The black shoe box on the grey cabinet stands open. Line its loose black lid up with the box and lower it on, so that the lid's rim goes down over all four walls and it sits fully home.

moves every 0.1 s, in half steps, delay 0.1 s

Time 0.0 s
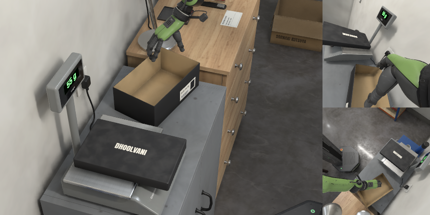C543 R502791632500600500410500456096t515488623i521606624m504606625r487607622e574692655

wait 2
Ri501500500r500489501
Ri502500500m501500500r500458494
Ri502500500m502500500r502437467
Rm502500500r503449447
Rr502478457
Rr501496479
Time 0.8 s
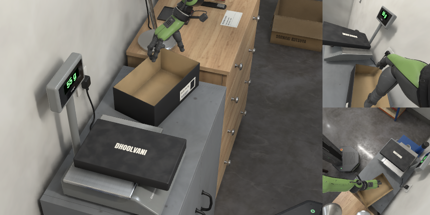C543 R502791632500600500410500456096t515488623i523605624m506606625r489543591e574692655

Rr500499493
Rr500500495
R499492491498498499500
R500482478496494499500
R500468463494490498500
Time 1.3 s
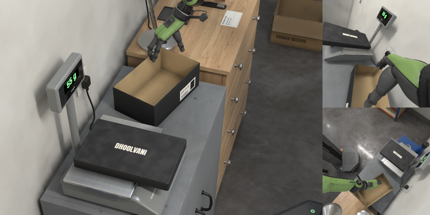C543 R502790631500600499410500456096t515488623i523606624m506606625r490540567e574692655

R498456450493488497500
R500456452493488495500
R503470467495492496500
R502484484496496499500
R501494496
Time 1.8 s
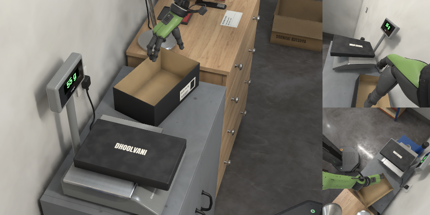C543 R502781620503600494415500447096t515488623i523606624m506606625r490540566e574686651

hold
hold
hold
R501502498
R501510498e500512500
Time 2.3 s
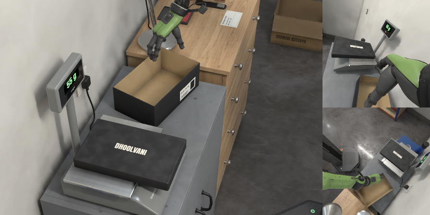C543 R502780620504600494415500447096t515488623i523606624m506606625r490540566e574686651

R500524500e500524500
R499534502e500534500
R498542499e499538497
R498550499e497544497
R499556497e497546497
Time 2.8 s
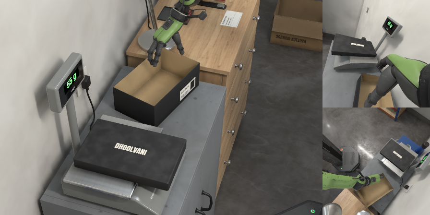C543 R502787620504600494415500447096t515488623i523606624m506606625r490540566e574693651

R499548497e499544497
R498546499e500542500
R497544501e500544500
R498546499e500544500
R498546499e500542500
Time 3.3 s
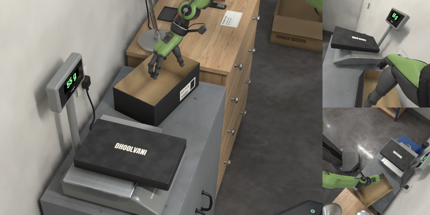C543 R502801620504600495415500447096t515488623i523606624m506606625r490540566e574706651

R499546497e500542500
R498546499e498544499
R498544499e500542500
R498544499e500542500
R498544499e500542500
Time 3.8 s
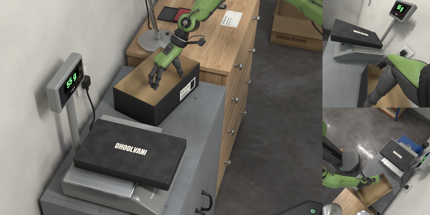C543 R502813620504600495415500447096t515488623i523606624m506606625r490540566e574718651

R498548499e499544497
R498548499e499544497
R499544497e500542500
R499536497e501540503
R498526499e503534503
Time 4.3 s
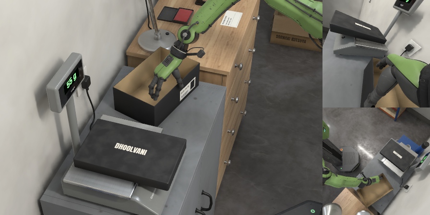C543 R502826620504600494415500447096t515488623i523606624m506606625r490540566e574731651

R500514500e502518501
hold
hold
R502500501
hold
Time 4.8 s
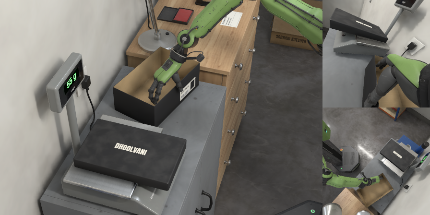C543 R502829620504600494415500447096t515488623i523606624m506606625r490540566e574735651

hold
R501500498503494503500
R501500498507488505500
R501498498510484508500
R503498499511480511500
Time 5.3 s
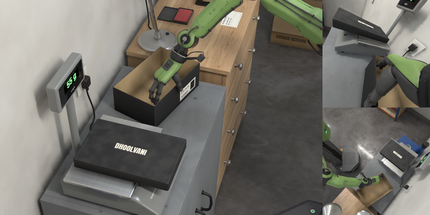C543 R502829620502600496418499443096t515488623i523606624m506606625r490540566e574735651

R504498500511476511500
R505498504510476508500
R508498512508476507500i501500500
R509500516505474509500
R509500521505472509500
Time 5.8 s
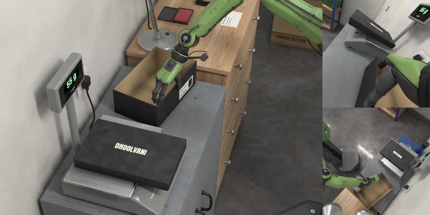C543 R503829621493600505432499427096t516488623i523606624m506606625r490540566e575735653

R508500523504472506500t499500500
R508500523504474506500
R506500522505474509500
R506500522505476509500t498500500
R505500519503480508500
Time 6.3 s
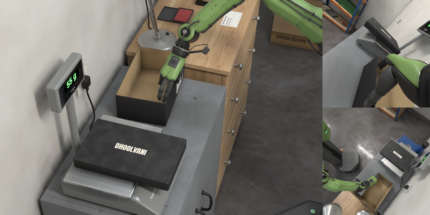C543 R505829627484598506453498412096t516488623i524606624m506606625r490540566e578738658

R503500514502486505500
R503500508
R501494503499504493500
R497488501494512483500
R497478501492514477500
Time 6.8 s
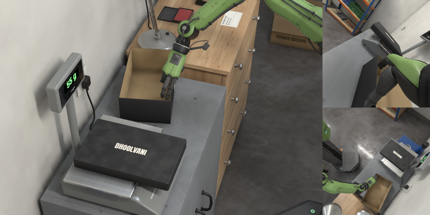C543 R506828631481598505461498408096t514488623i524606624m506606625r490540566e579739660

R497468501492512477500t501500500
R497458501494506483500
R500458496496502490500
R501466477496494500500
R504476452497488514500
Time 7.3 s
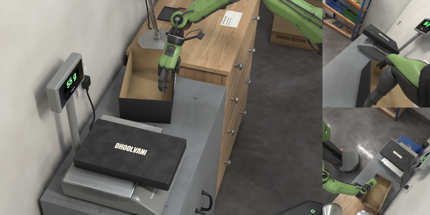C543 R505819631499600499453499412096t515488623i524606624m506606625r490540566e577736656

R508472419497480529500
R518456395494474543500
R533452397482480551500
R540454415470490553500
R535464441460504546500
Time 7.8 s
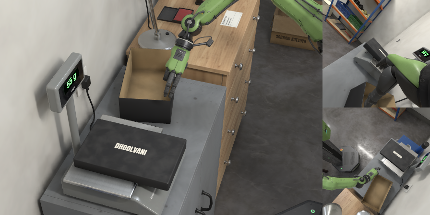C543 R508809608470595490472482406096t515488623i524606624m506606625r490540566e584732662

R523474460455514538500
R511484466452520528500
R502490468453522520500
R496494468453522516500
R492496467452524511500
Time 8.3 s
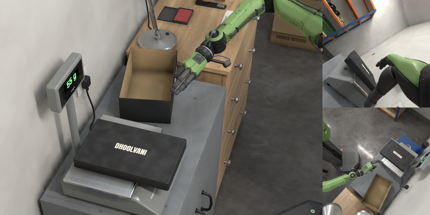C543 R512802595438570464474438426096t515488623i524606624m506606625r490540566e599768680

R487498462454526507500
R483498457456526502500
R480498447458526498500
R476496437461526495500
R471496426465524490500
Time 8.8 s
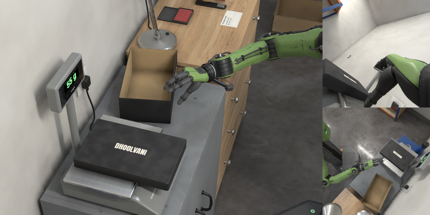C543 R507800584424549456464413466096t515488623i524606624m506606625r490540566e604814662

R468494414468520483500
R462490395475518477500
R459488380486512471500
R462490373499504465500
R466496370513496462500
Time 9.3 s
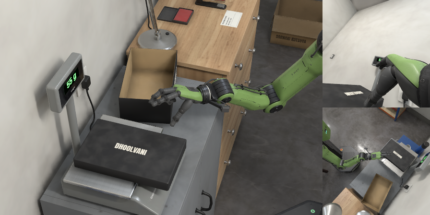C543 R497798558425551458445417496096t515488623i524606624m506606625r490540566e598834613

R473504369527488459500
R483512370539480457500
R501522373550470455500
R517528382556464456500
R530524409549464464500
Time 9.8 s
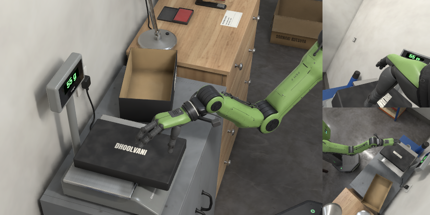C543 R492801523457585470421449467096t515488623i524606624m506606625r490540566e583815575

R533516438539470472500
R527510464526478483500
R519504480514486491500
R510504491507494494500
hold
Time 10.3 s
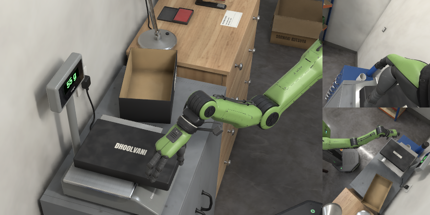C543 R500805507483598493425483436096t515488623i524606624m506606625r490540566e578798562

hold
hold
R502516501501500498500t500510501i500488501m500492500
R501536503501500496500t500514501i500485501m500488500
R502556505505500493500t500514501i500487500m500488500
R503566508506502491500i500496500m500488500
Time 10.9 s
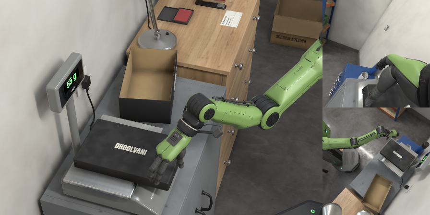C543 R501809507486599495425486435087t515495624i524595626m506599625r490540566e579798562

R501556507503502493500i500496500m500495500
R503542508504502495500t500502498m500495500
R508522518505500493500t500503500i500493500m500495499r500500499
R514512529508502490500t500502500i500499500m500498500r501500500
R517502533510502487500i500501500r501500500
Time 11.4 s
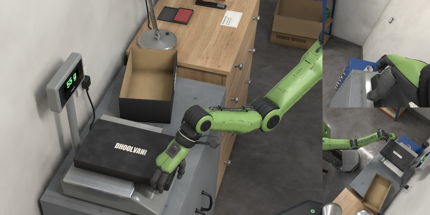C543 R502822510493600500424494436066t515505624i524587625m506587625r490540566e580803564

R520496532512500487500r500500501
R520492532511500489500r499500500
R519494533510502487500
R518494535510502487500
R517494533509502488500
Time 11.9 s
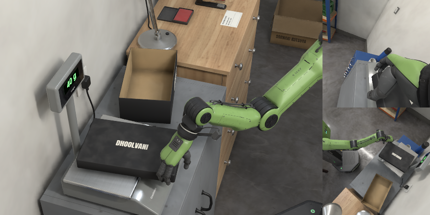C543 R508822520505599509423509437066t515506625i524587625m506587625r490540566e579803566

R513496527508500490500
R508496518507500494500
R504494501501500498500
R501488486497498503500
R499466480495498507500
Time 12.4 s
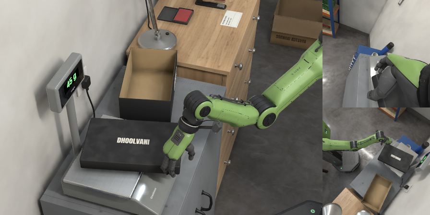C543 R512820526512598514424518438066t515506624i524587625m506587625r490540566e578803567

R500448485494498509500
R494456493491498516500
R486470499486496529500
R480466507479494548500
R480450518476494566500
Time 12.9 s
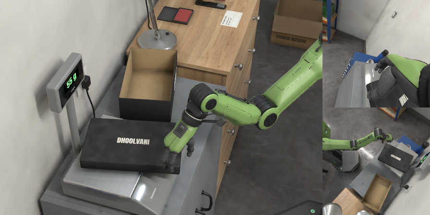C543 R509810522497600507424502435066t515506624i524587625m506587625r490540566e579803566

R488448540476496577500
R499452562482500583500
R510468592493504588500
R517482614506506588500
R525490626522508586500
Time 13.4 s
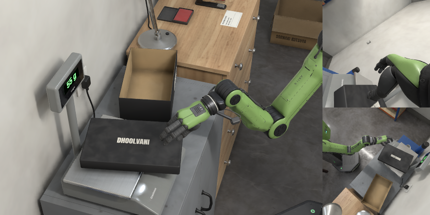C543 R505797535431572491448442437066t515506624i524587625m506587625r490540566e594828580

R529492628536506581500
R532490618551502576500
R534484604560496571500
R534480582566490567500
R532480560569488560500
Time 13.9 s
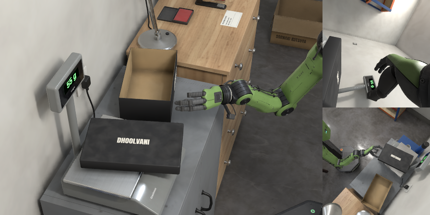C543 R513791568400505505493447415066t515506624i524587625m506587625r490540566e610838626

R526484543569484553500
R522488532569482549500
R517496526569480543500
R513500522571480539500
R506502522569478536500
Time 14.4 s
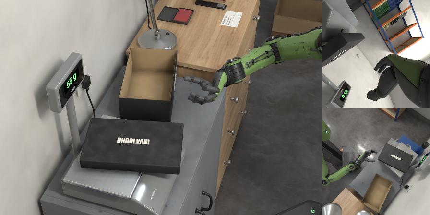C543 R520786579411462476520515403066t515506624i524587625m506587625r490540566e607809668

R499506519570476535500
R495510517569474532500
R489510517570472530500
R483506515569472527500
R479504509568470525500
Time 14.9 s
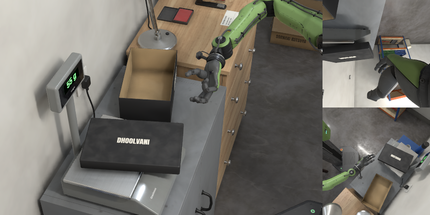C543 R521788583435468431524577441066t515506624i524587625m506587625r490540566e597763679

R478502500568466525500
R476500490566464522500
R479498483555468518500
R484496481542474514500
R491498486529482509500
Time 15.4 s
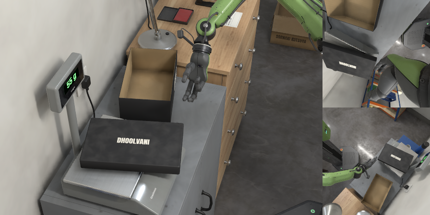C543 R516790582465508407513599504066t515506624i524587625m506587625r490540566e585724658

R495498491517488505500
R498498495
R499500497
hold
hold
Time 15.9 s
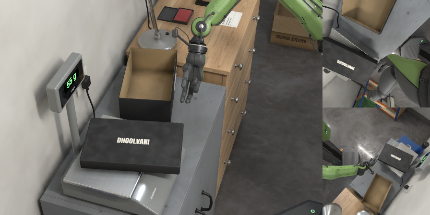C543 R515791579474521406508598519066t515506624i524587625m506587625r490540566e582717648

hold
R500506500
R500518500e498516499
R500530500e500530500
R500540500e500538500
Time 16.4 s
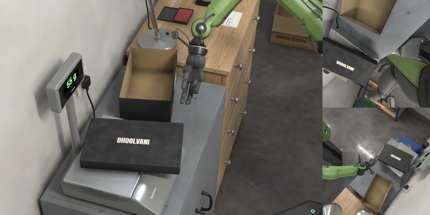C543 R515793579473521406508598519066t515506624i524587625m506587625r490540566e582718648

R498548499e498542499
R501552498e496546499
R499550497e498544499
R499544497e500542500
R498544499e500542500
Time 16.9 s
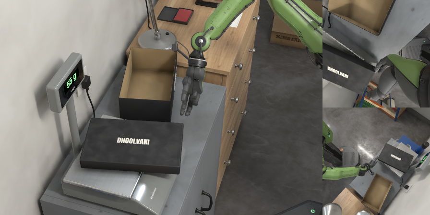C543 R515807579473521406508598520066t515506624i524587625m506587625r490540566e582730648

R498544499e500542500
R499544497e500544500
R499542497e500542500
R499544497e500542500
R498544499e500542500
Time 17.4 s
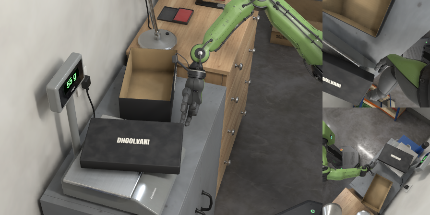C543 R515819579473521406508598520066t515506624i524587625m506587625r490540566e582743648

R498544499e500544500
R499544497e500544500
R501544498e500542500
R501536498e502540501
R498526499e503532499
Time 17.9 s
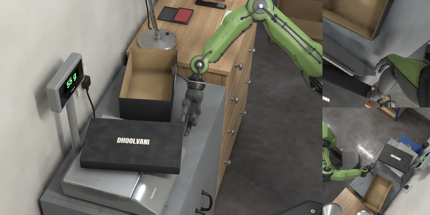C543 R516831579473521406508598519066t515506624i524587625m506587625r490540566e582755648

R498514499e499516497
hold
hold
R497496503499502502500
R491490505497504501500
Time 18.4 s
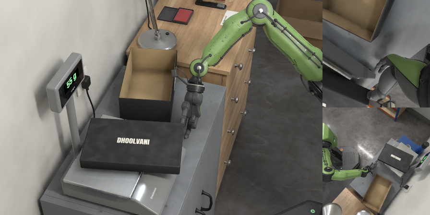C543 R515833579473521406508598519066t515506624i524587625m506587625r490540566e582760648

R490480503498504499500
R494470498
R503468488
R509472484502498501500
R510480487
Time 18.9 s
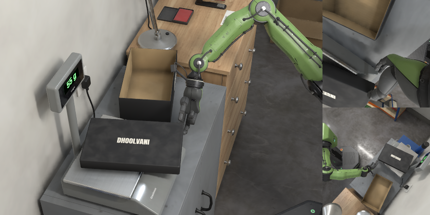C543 R514827578471520406508598518066t515506624i524587625m506587625r490540566e584757648

R508490490503498499500
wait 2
R500500500
hold
Rt500504500i500495500m500496500
R499498493502504501500t500505500m500495500
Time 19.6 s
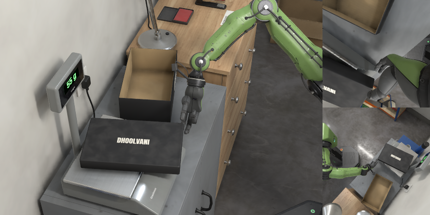C543 R515825576473521406508598520066t515506624i524587625m506587625r490540566e585754646

R497496486506506500500i500495500m500495500
R498496484506508500500t500504500i500495500m500495500
R498498484506508502500t500504500i500495500m500495500
R497498490504506501500t500504500i500495500m500495500
R498498495503504499500t500504500i500495500m500495500
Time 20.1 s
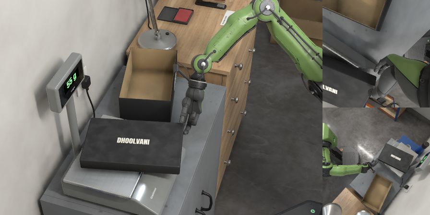C543 R514824573468525409509597523052t515513625i524579625m506580625r490540566e585751641

Rt500504500i500495500m500495500
Rt500504500i500495500m500495500
Rt500504500i500495500m500495500
Rt500504500i500495500m500495500
Rt500505500i500495500m500495500
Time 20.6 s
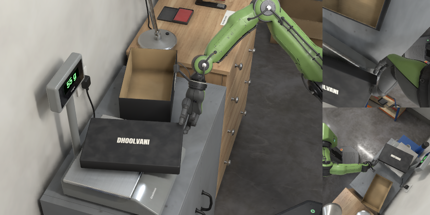C543 R514824573466526410509597524039t515518625i524572625m506572625r490540566e585750639

Rt499505500i500495500m500495500
Rt499501500i500499500m500495500
Rm500495500
Rt501510498i499495499m500497499r500500499
Rt501516497i499492498m500495497r500500497
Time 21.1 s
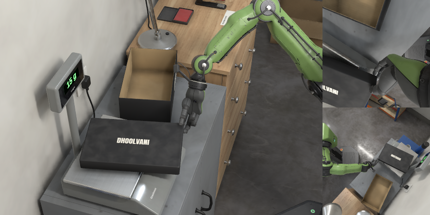C543 R514824573466526410510597524032t515520625i524569626m506566626r490540566e585750639

hold
Rt501515497i499493498m500493497r500500497
Rt501516496i499492498m500490496r500500497
Rt502517496m500489496
Rr500501497
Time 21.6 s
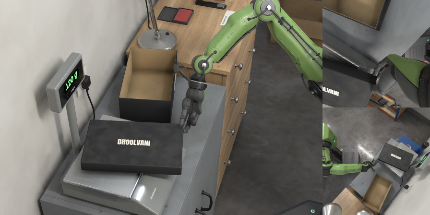C543 R514824573466526410509597524026t515524624i524564625m506566625r490540562e585750639

hold
Rt502518495r500501497
Rm499488495r500501497
Ri499493499
Rt502518495i499493498r500501498
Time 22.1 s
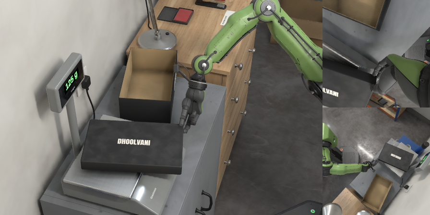C543 R514824573466526410509597524025t515525624i524564625m506566626r490542558e585750639

Rt502519495m500487494r500501499
R503500499i499492498
R505498498500498500500t502520494
R508494497
R511492494500496500500t502521494m499486494
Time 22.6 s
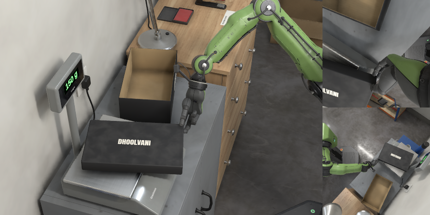C543 R514824573466526409509597524025t515525624i524564625m506566626r490543556e585750639

R514492493499496502500t502522494i498490497
R516490491499494502500t502523493m500485493
R514490493m500485493
R510494496500496500500t501522493
R508496497
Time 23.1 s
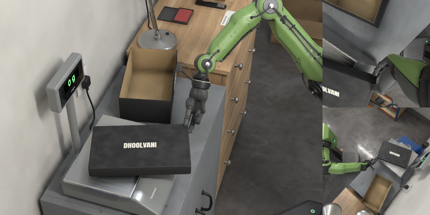C543 R518821571470526408508597525024t516526624i523564625m506566626r490543556e587748639

hold
hold
hold
R500496500
R500490500e499492502
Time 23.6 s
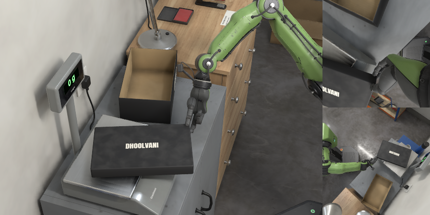C543 R519821570471526408508597525024t516526624i523564625m506566626r490543556e587748639

R500482500e499482502
R500474500e499474502
R500466500e499466502
R500458500e502458501
R503450499t499522494e504456501
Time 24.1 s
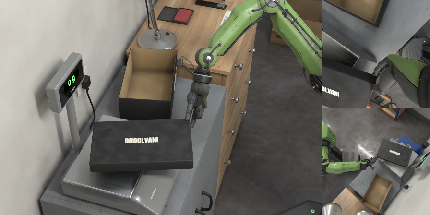C543 R519814570471526408508597525024t516526624i523564625m506566626r490543556e587742639

R503448499e504456501
R500452500e502456501
R500458500e499458502
R500458500e499458502
R502456501e501458503
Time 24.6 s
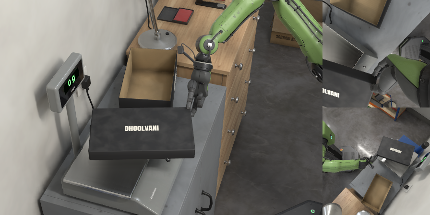C543 R519801570471526408508597525024t514526624i523564625m506566626r490543556e588729639

R502456501e501458503
R500456500e500458500
R500460500e500460500
R500460500e500460500
R502456501e501458503
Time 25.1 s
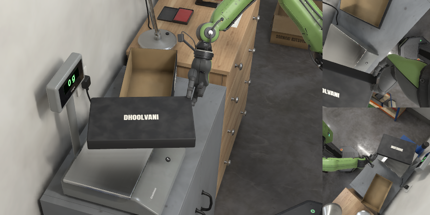C543 R519789570471526408508597525024t514526624i523564625m506566626r490543556e588717639

R502454501499500502500e501458503
R502456501e500458500
R500458500e500458500
R500458500e500458500
R500456500e500458500
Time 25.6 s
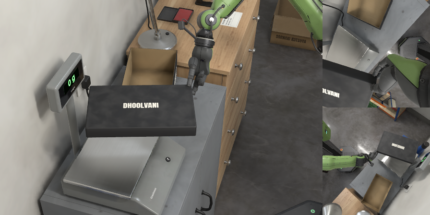C543 R519777570471526408508597525024t514526624i523564625m506566626r490543556e588705640

R502456501e500458500
R502456501e500458500
R502456501e500456500
R500456500e500456500
R500458500e500456500
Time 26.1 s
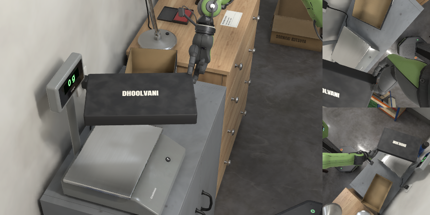C543 R519765570471526408508597525024t514526624i523564625m506566626r490543556e588693640

R500464500e498460499
R502472501e496466500
R502480501e497478501
R500490500
hold
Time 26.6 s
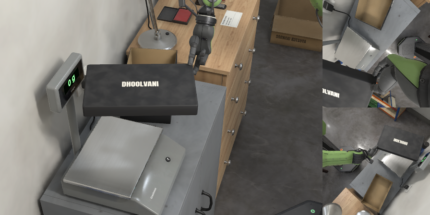C543 R519757570471526408508597525024t514526624i523564625m506566626r490543556e587683640

hold
Rt502522493m500484492
hold
hold
R503504499
R503512499
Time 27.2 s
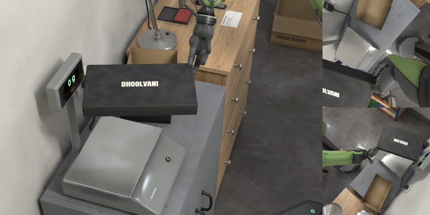C543 R519757570471526408508597525024t515526624i523564625m506566626r490543556e587683640

R506530500
R512548503498502499500
R517570505496504500500
R525588508496506500500
R534596511496506500500
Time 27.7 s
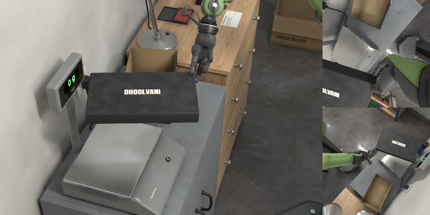C543 R521768571470524408508597523024t515526624i524564625m506566626r490543556e584688642

R542596513497508501500
R547592517497510501500
R550588520497514501500
R556586527497518501500
R558582534497522501500
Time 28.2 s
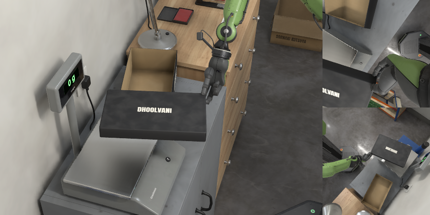C543 R533794575461521410509598519024t515526624i524564625m506566626r490543556e579705652

R556572542499526502500
R554562548499530502500
R546550551499534504500
R538538552500536504500
R529526550500536504500
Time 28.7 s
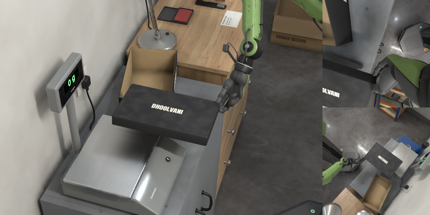C543 R547813587439519423512598514024t515526624i524564625m506566626r490543556e586729670

R524520548500536504500
R517516548501536503500
R514512546501536503500
R513510544500536504500
R512508541499536504500
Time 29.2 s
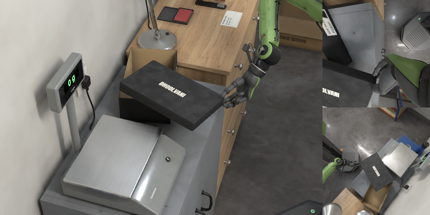C543 R552818602416517449513599511024t515526624i523564625m506566626r490543556e603749682

R510506539499536502500
R507504537499536502500
R505504530499536502500
R505504526499536502500
R501502520497536501500
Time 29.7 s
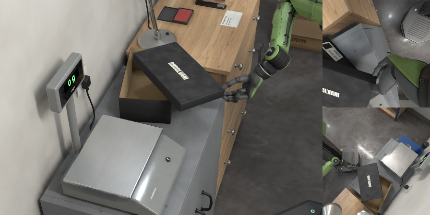C543 R554820614403515480514599505024t515526624i524564625m506566626r490543556e623771683

R493500512496534500500
R483498504496536500500
R472494495494536498500
R455490482493532497500
R436484472491530494500
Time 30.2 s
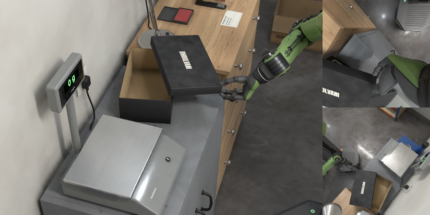C543 R552821618402516513516599496024t515526624i524564625m506566626r490543556e634799667

R418480467494524493500t500522494i499491497m499483492
R406476467495518491500
R401474473497516492500
R398474481497514490500
R402476487499512491500
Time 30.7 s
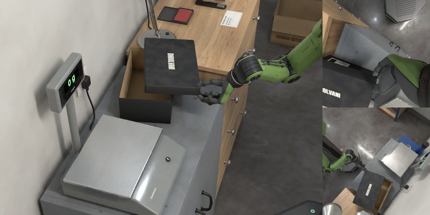C543 R530816610409525532521597486024t515525624i524564625m505566626r490543556e613815636

R409476492499510491500
R422480495499508491500
R439482497499506491500
R459486501500504494500
R476490501
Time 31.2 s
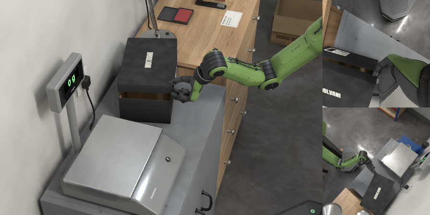C543 R507811608415534540530594482024t514525624i524564625m505566626r490543556e591807620

R488496502500500500500
hold
hold
R502498501
hold
R499498502501500498500
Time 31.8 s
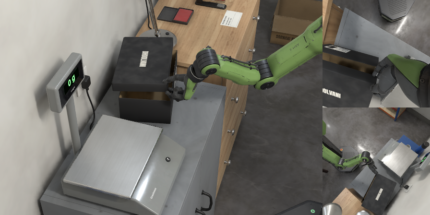C543 R503810608416536541531593482024t514525624i524564625m505566626r490543556e588805619

R495494502502502494500
R492492503500504494500
R499500504501504496500
R508510507
R512516507502500501500
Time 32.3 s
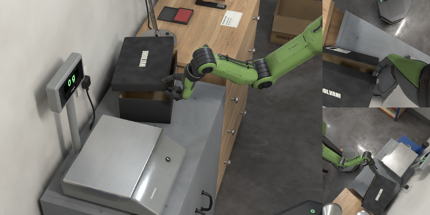C543 R503810609418539542535592482024t514525624i524564625m505566626r490543556e586804617

R509516504
R507514499
R506510496500500500500
R509506493500500500500
R510500491
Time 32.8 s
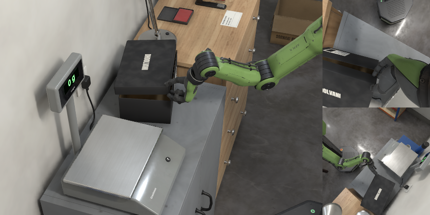C543 R505814609418539542535592482024t514525624i524564625m505566626r490543556e589806618

R509496493498500499500
R507494492
R507496494
R505498498
R503498499
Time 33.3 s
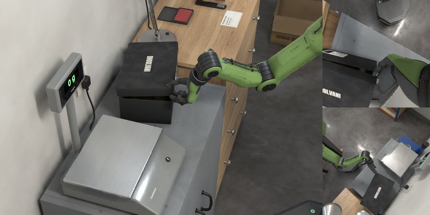C543 R507813607418540541535592480024t514525624i524564625m505566626r490543556e589807617

hold
hold
hold
R499504502
R501518503e499518502
R502536501e499538502
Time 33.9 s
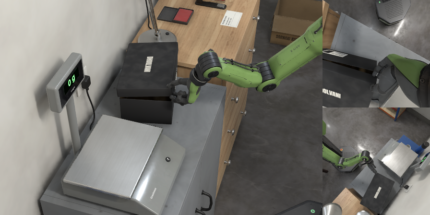C543 R507814607418540541535592480024t514525624i524564625m505566626r490543556e589807617

R500546500e500546500
R500544500e500544500
R500540500e497542501
R499538502t503527492i499496499m501487493e500532500
Rt505531492i499496499m501493497
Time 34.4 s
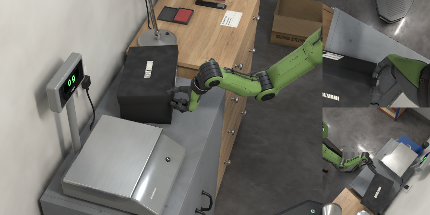C543 R508823606417538541533592480026t512517625i523556623m505559623r490543556e589818617

Rt506534491
hold
hold
R496518500
R496510500
R496502500t505533492
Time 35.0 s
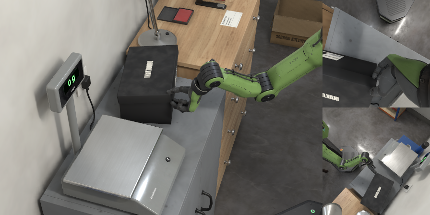C543 R508823606417538541533593481026t512516625i522556623m506559624r490543556e589819618

R497494501i500496498
R497492501t504529492i499494497m499491495
R500490500t503526493i499490496m499488494
R503492499t502523494
R503496497498502499500
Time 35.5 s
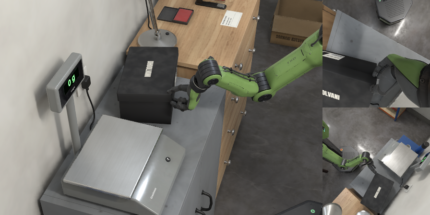C543 R507821607418540542535592481025t514524624i523562625m506565626r490543556e587818617

R503498497
hold
R502500501
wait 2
Rt501523494m500486493
hold
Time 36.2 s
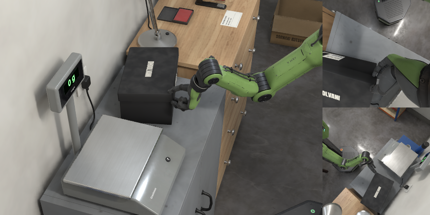C543 R508820606419541542535591480025t514523624i523562625m506565625r490543556e587818616

R500502500
R500504500
R500506500
R502506501e499508502
R502506501e499510502
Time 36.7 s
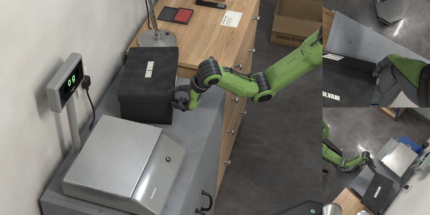C543 R508821606419541542535591479025t514523624i524562625m507565626r490543556e587818616

R499508502e499510502
R497508501e499508502
R500510500e500510500
R500508500e500510500
R500508500e500510500
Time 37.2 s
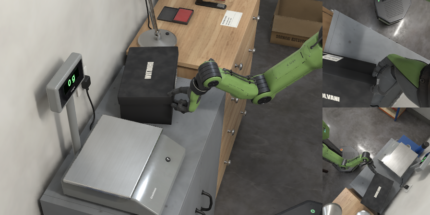C543 R508823606419541542535591479025t512523624i524562625m507565625r490543556e587821616

R500508500e500510500
R500508500e500510500
R500508500t503522494m499485492e500508500
R500508500e502506501
R501508498e502506501
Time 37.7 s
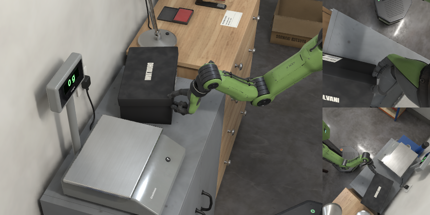C543 R508825606419540542535591480025t512523624i524561625m507565625r490543556e587823616

R501506498e500506500
R501504498
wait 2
R499502497t504521495i497488495m499484492
hold
R499502497499500497500
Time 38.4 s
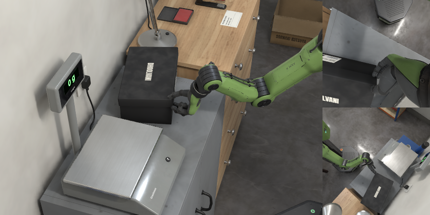C543 R508827606419540542535592480025t512524624i523562625m507565626r490543556e587825616

hold
Rt503514497i499492497m499489495
Rt501503500i500498500m500497499
Rt500499500i500501500m500501500
R501500496500500500500t500497500i500502500m500502500
Rt500496500i500505500m500503499
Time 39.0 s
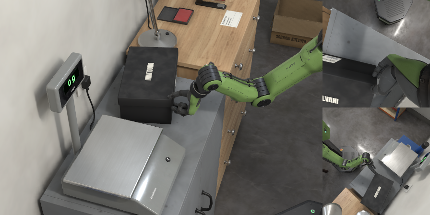C543 R508827606419540542535591480026t512523624i523561625m506566626r490543556e587824616

Rt500493500i500510501m500509500r500499502
Rt502489500i501516501m500514500r500499505
Rt502493500i501514500r500499505
Rt502496500i501509500r500499505
Rr500499505
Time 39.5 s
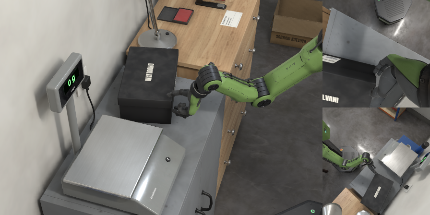C543 R508827606419540542535591480051t513513624i523578626m506579626r490542560e587825616

Rt501500500r500499504
Rr500499503
hold
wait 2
R503500499
R505502498500500500500
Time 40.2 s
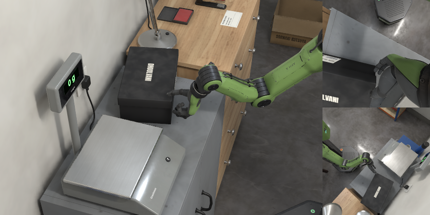C543 R508827606419540542535591480054t515512624i524581626m506581626r490540566e587825616

R509504495
R510502491498498499500
R501492486497498501500
R485478479494498504500
R462458470490500509500
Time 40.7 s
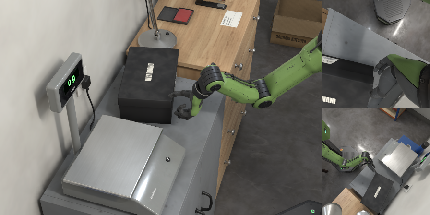C543 R509826603418541540535591478054t515512624i524581626m506581626r490540566e588825615

R445442471488502513500
R433436490493504512500
R432442520496508509500
R437454550502512505500
R445468568504514501500
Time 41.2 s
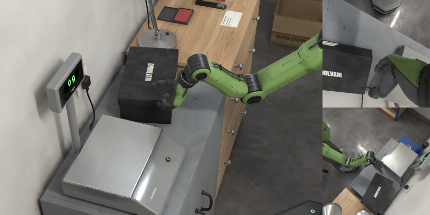C543 R492811603416535542525592471054t515512624i524581626m506581626r490540566e577815610

R455478581505516498500
R464486589506518496500
R474490593507518494500
R481494596507518494500
R485496597505518493500
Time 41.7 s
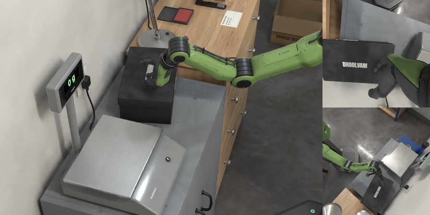C543 R482806627426536557524593473054t515512624i524581626m506581626r490540566e569803618

R491500593505518493500
R496500585503518493500
R500502571500516494500
R500502548501510496500
R500502526501504498500
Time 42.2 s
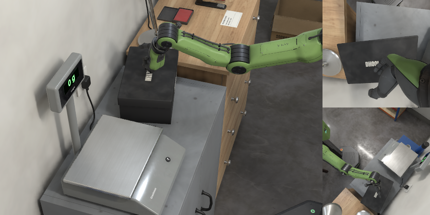C543 R481807651439538569525592471054t515512624i524581626m506581626r490540566e566794627

R501500509
R501498503500502500500
hold
hold
R501502498
R501514498e500514500
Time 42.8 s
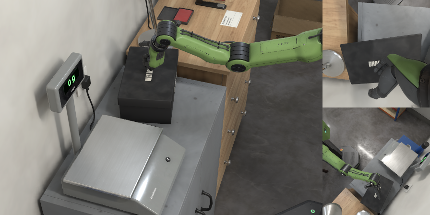C543 R481807653440539570525592471054t515512624i524581626m506581626r490540566e566793628

R501530498e500530500
R500540500e500540500
R500536500e498538499
R500524500e498530499
R499516502m500506500
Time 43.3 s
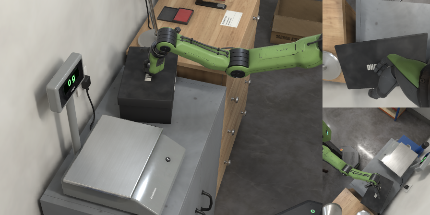C543 R481814653440538570525592471051t515512624i524581626m506576625r490540566e566800628

R499514504501500498500m500508500
Rm500510500
Rm500511501
Rm500512501
R499512502m499513501
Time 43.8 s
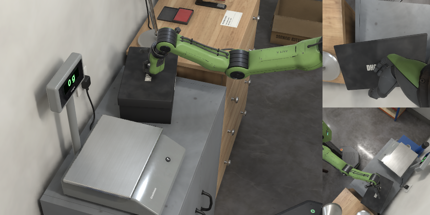C543 R481814653440539569525592470051t515512624i524581626m507576625r490540566e565801628

R499502502m499514501e505500504
R499488502m499515501e505484504
R502470501e503468503
R503452499m500508500e501458503
R503444499m501496500e499454502
R502452501m501492500e500456500
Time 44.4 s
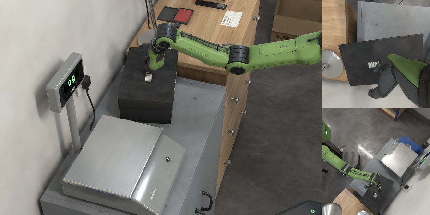C543 R481807653440539570526592471058t515512624i524581626m506591626r490540566e566794628

R500458500m500492500e500458500
R498458499e500458500
R498456499e500458500
R501460498e500460500
R501470498e502464501
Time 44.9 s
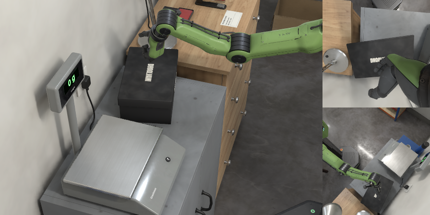C543 R481795653440539570525592471054t515512624i524581626m506582626r490540566e566782628

R500486500
hold
R500502500
hold
hold
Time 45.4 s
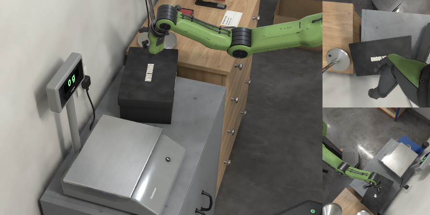C543 R481791653440539570526592471054t515512624i524581626m506582626r490540566e566777628

hold
hold
hold
hold
hold
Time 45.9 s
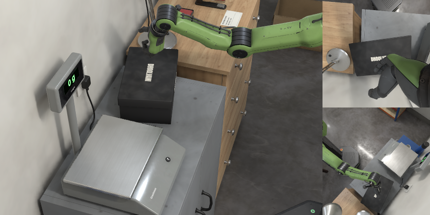C543 R481791653440539570525592471054t515512624i524581626m506582626r490540566e566777628

hold
hold
hold
hold
hold
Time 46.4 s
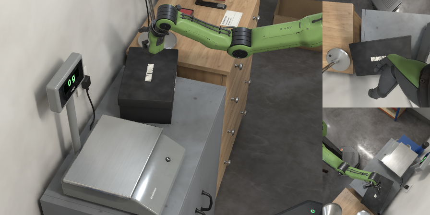C543 R481791653440539570525592471054t515512624i524581626m506582626r490540566e566777628

done
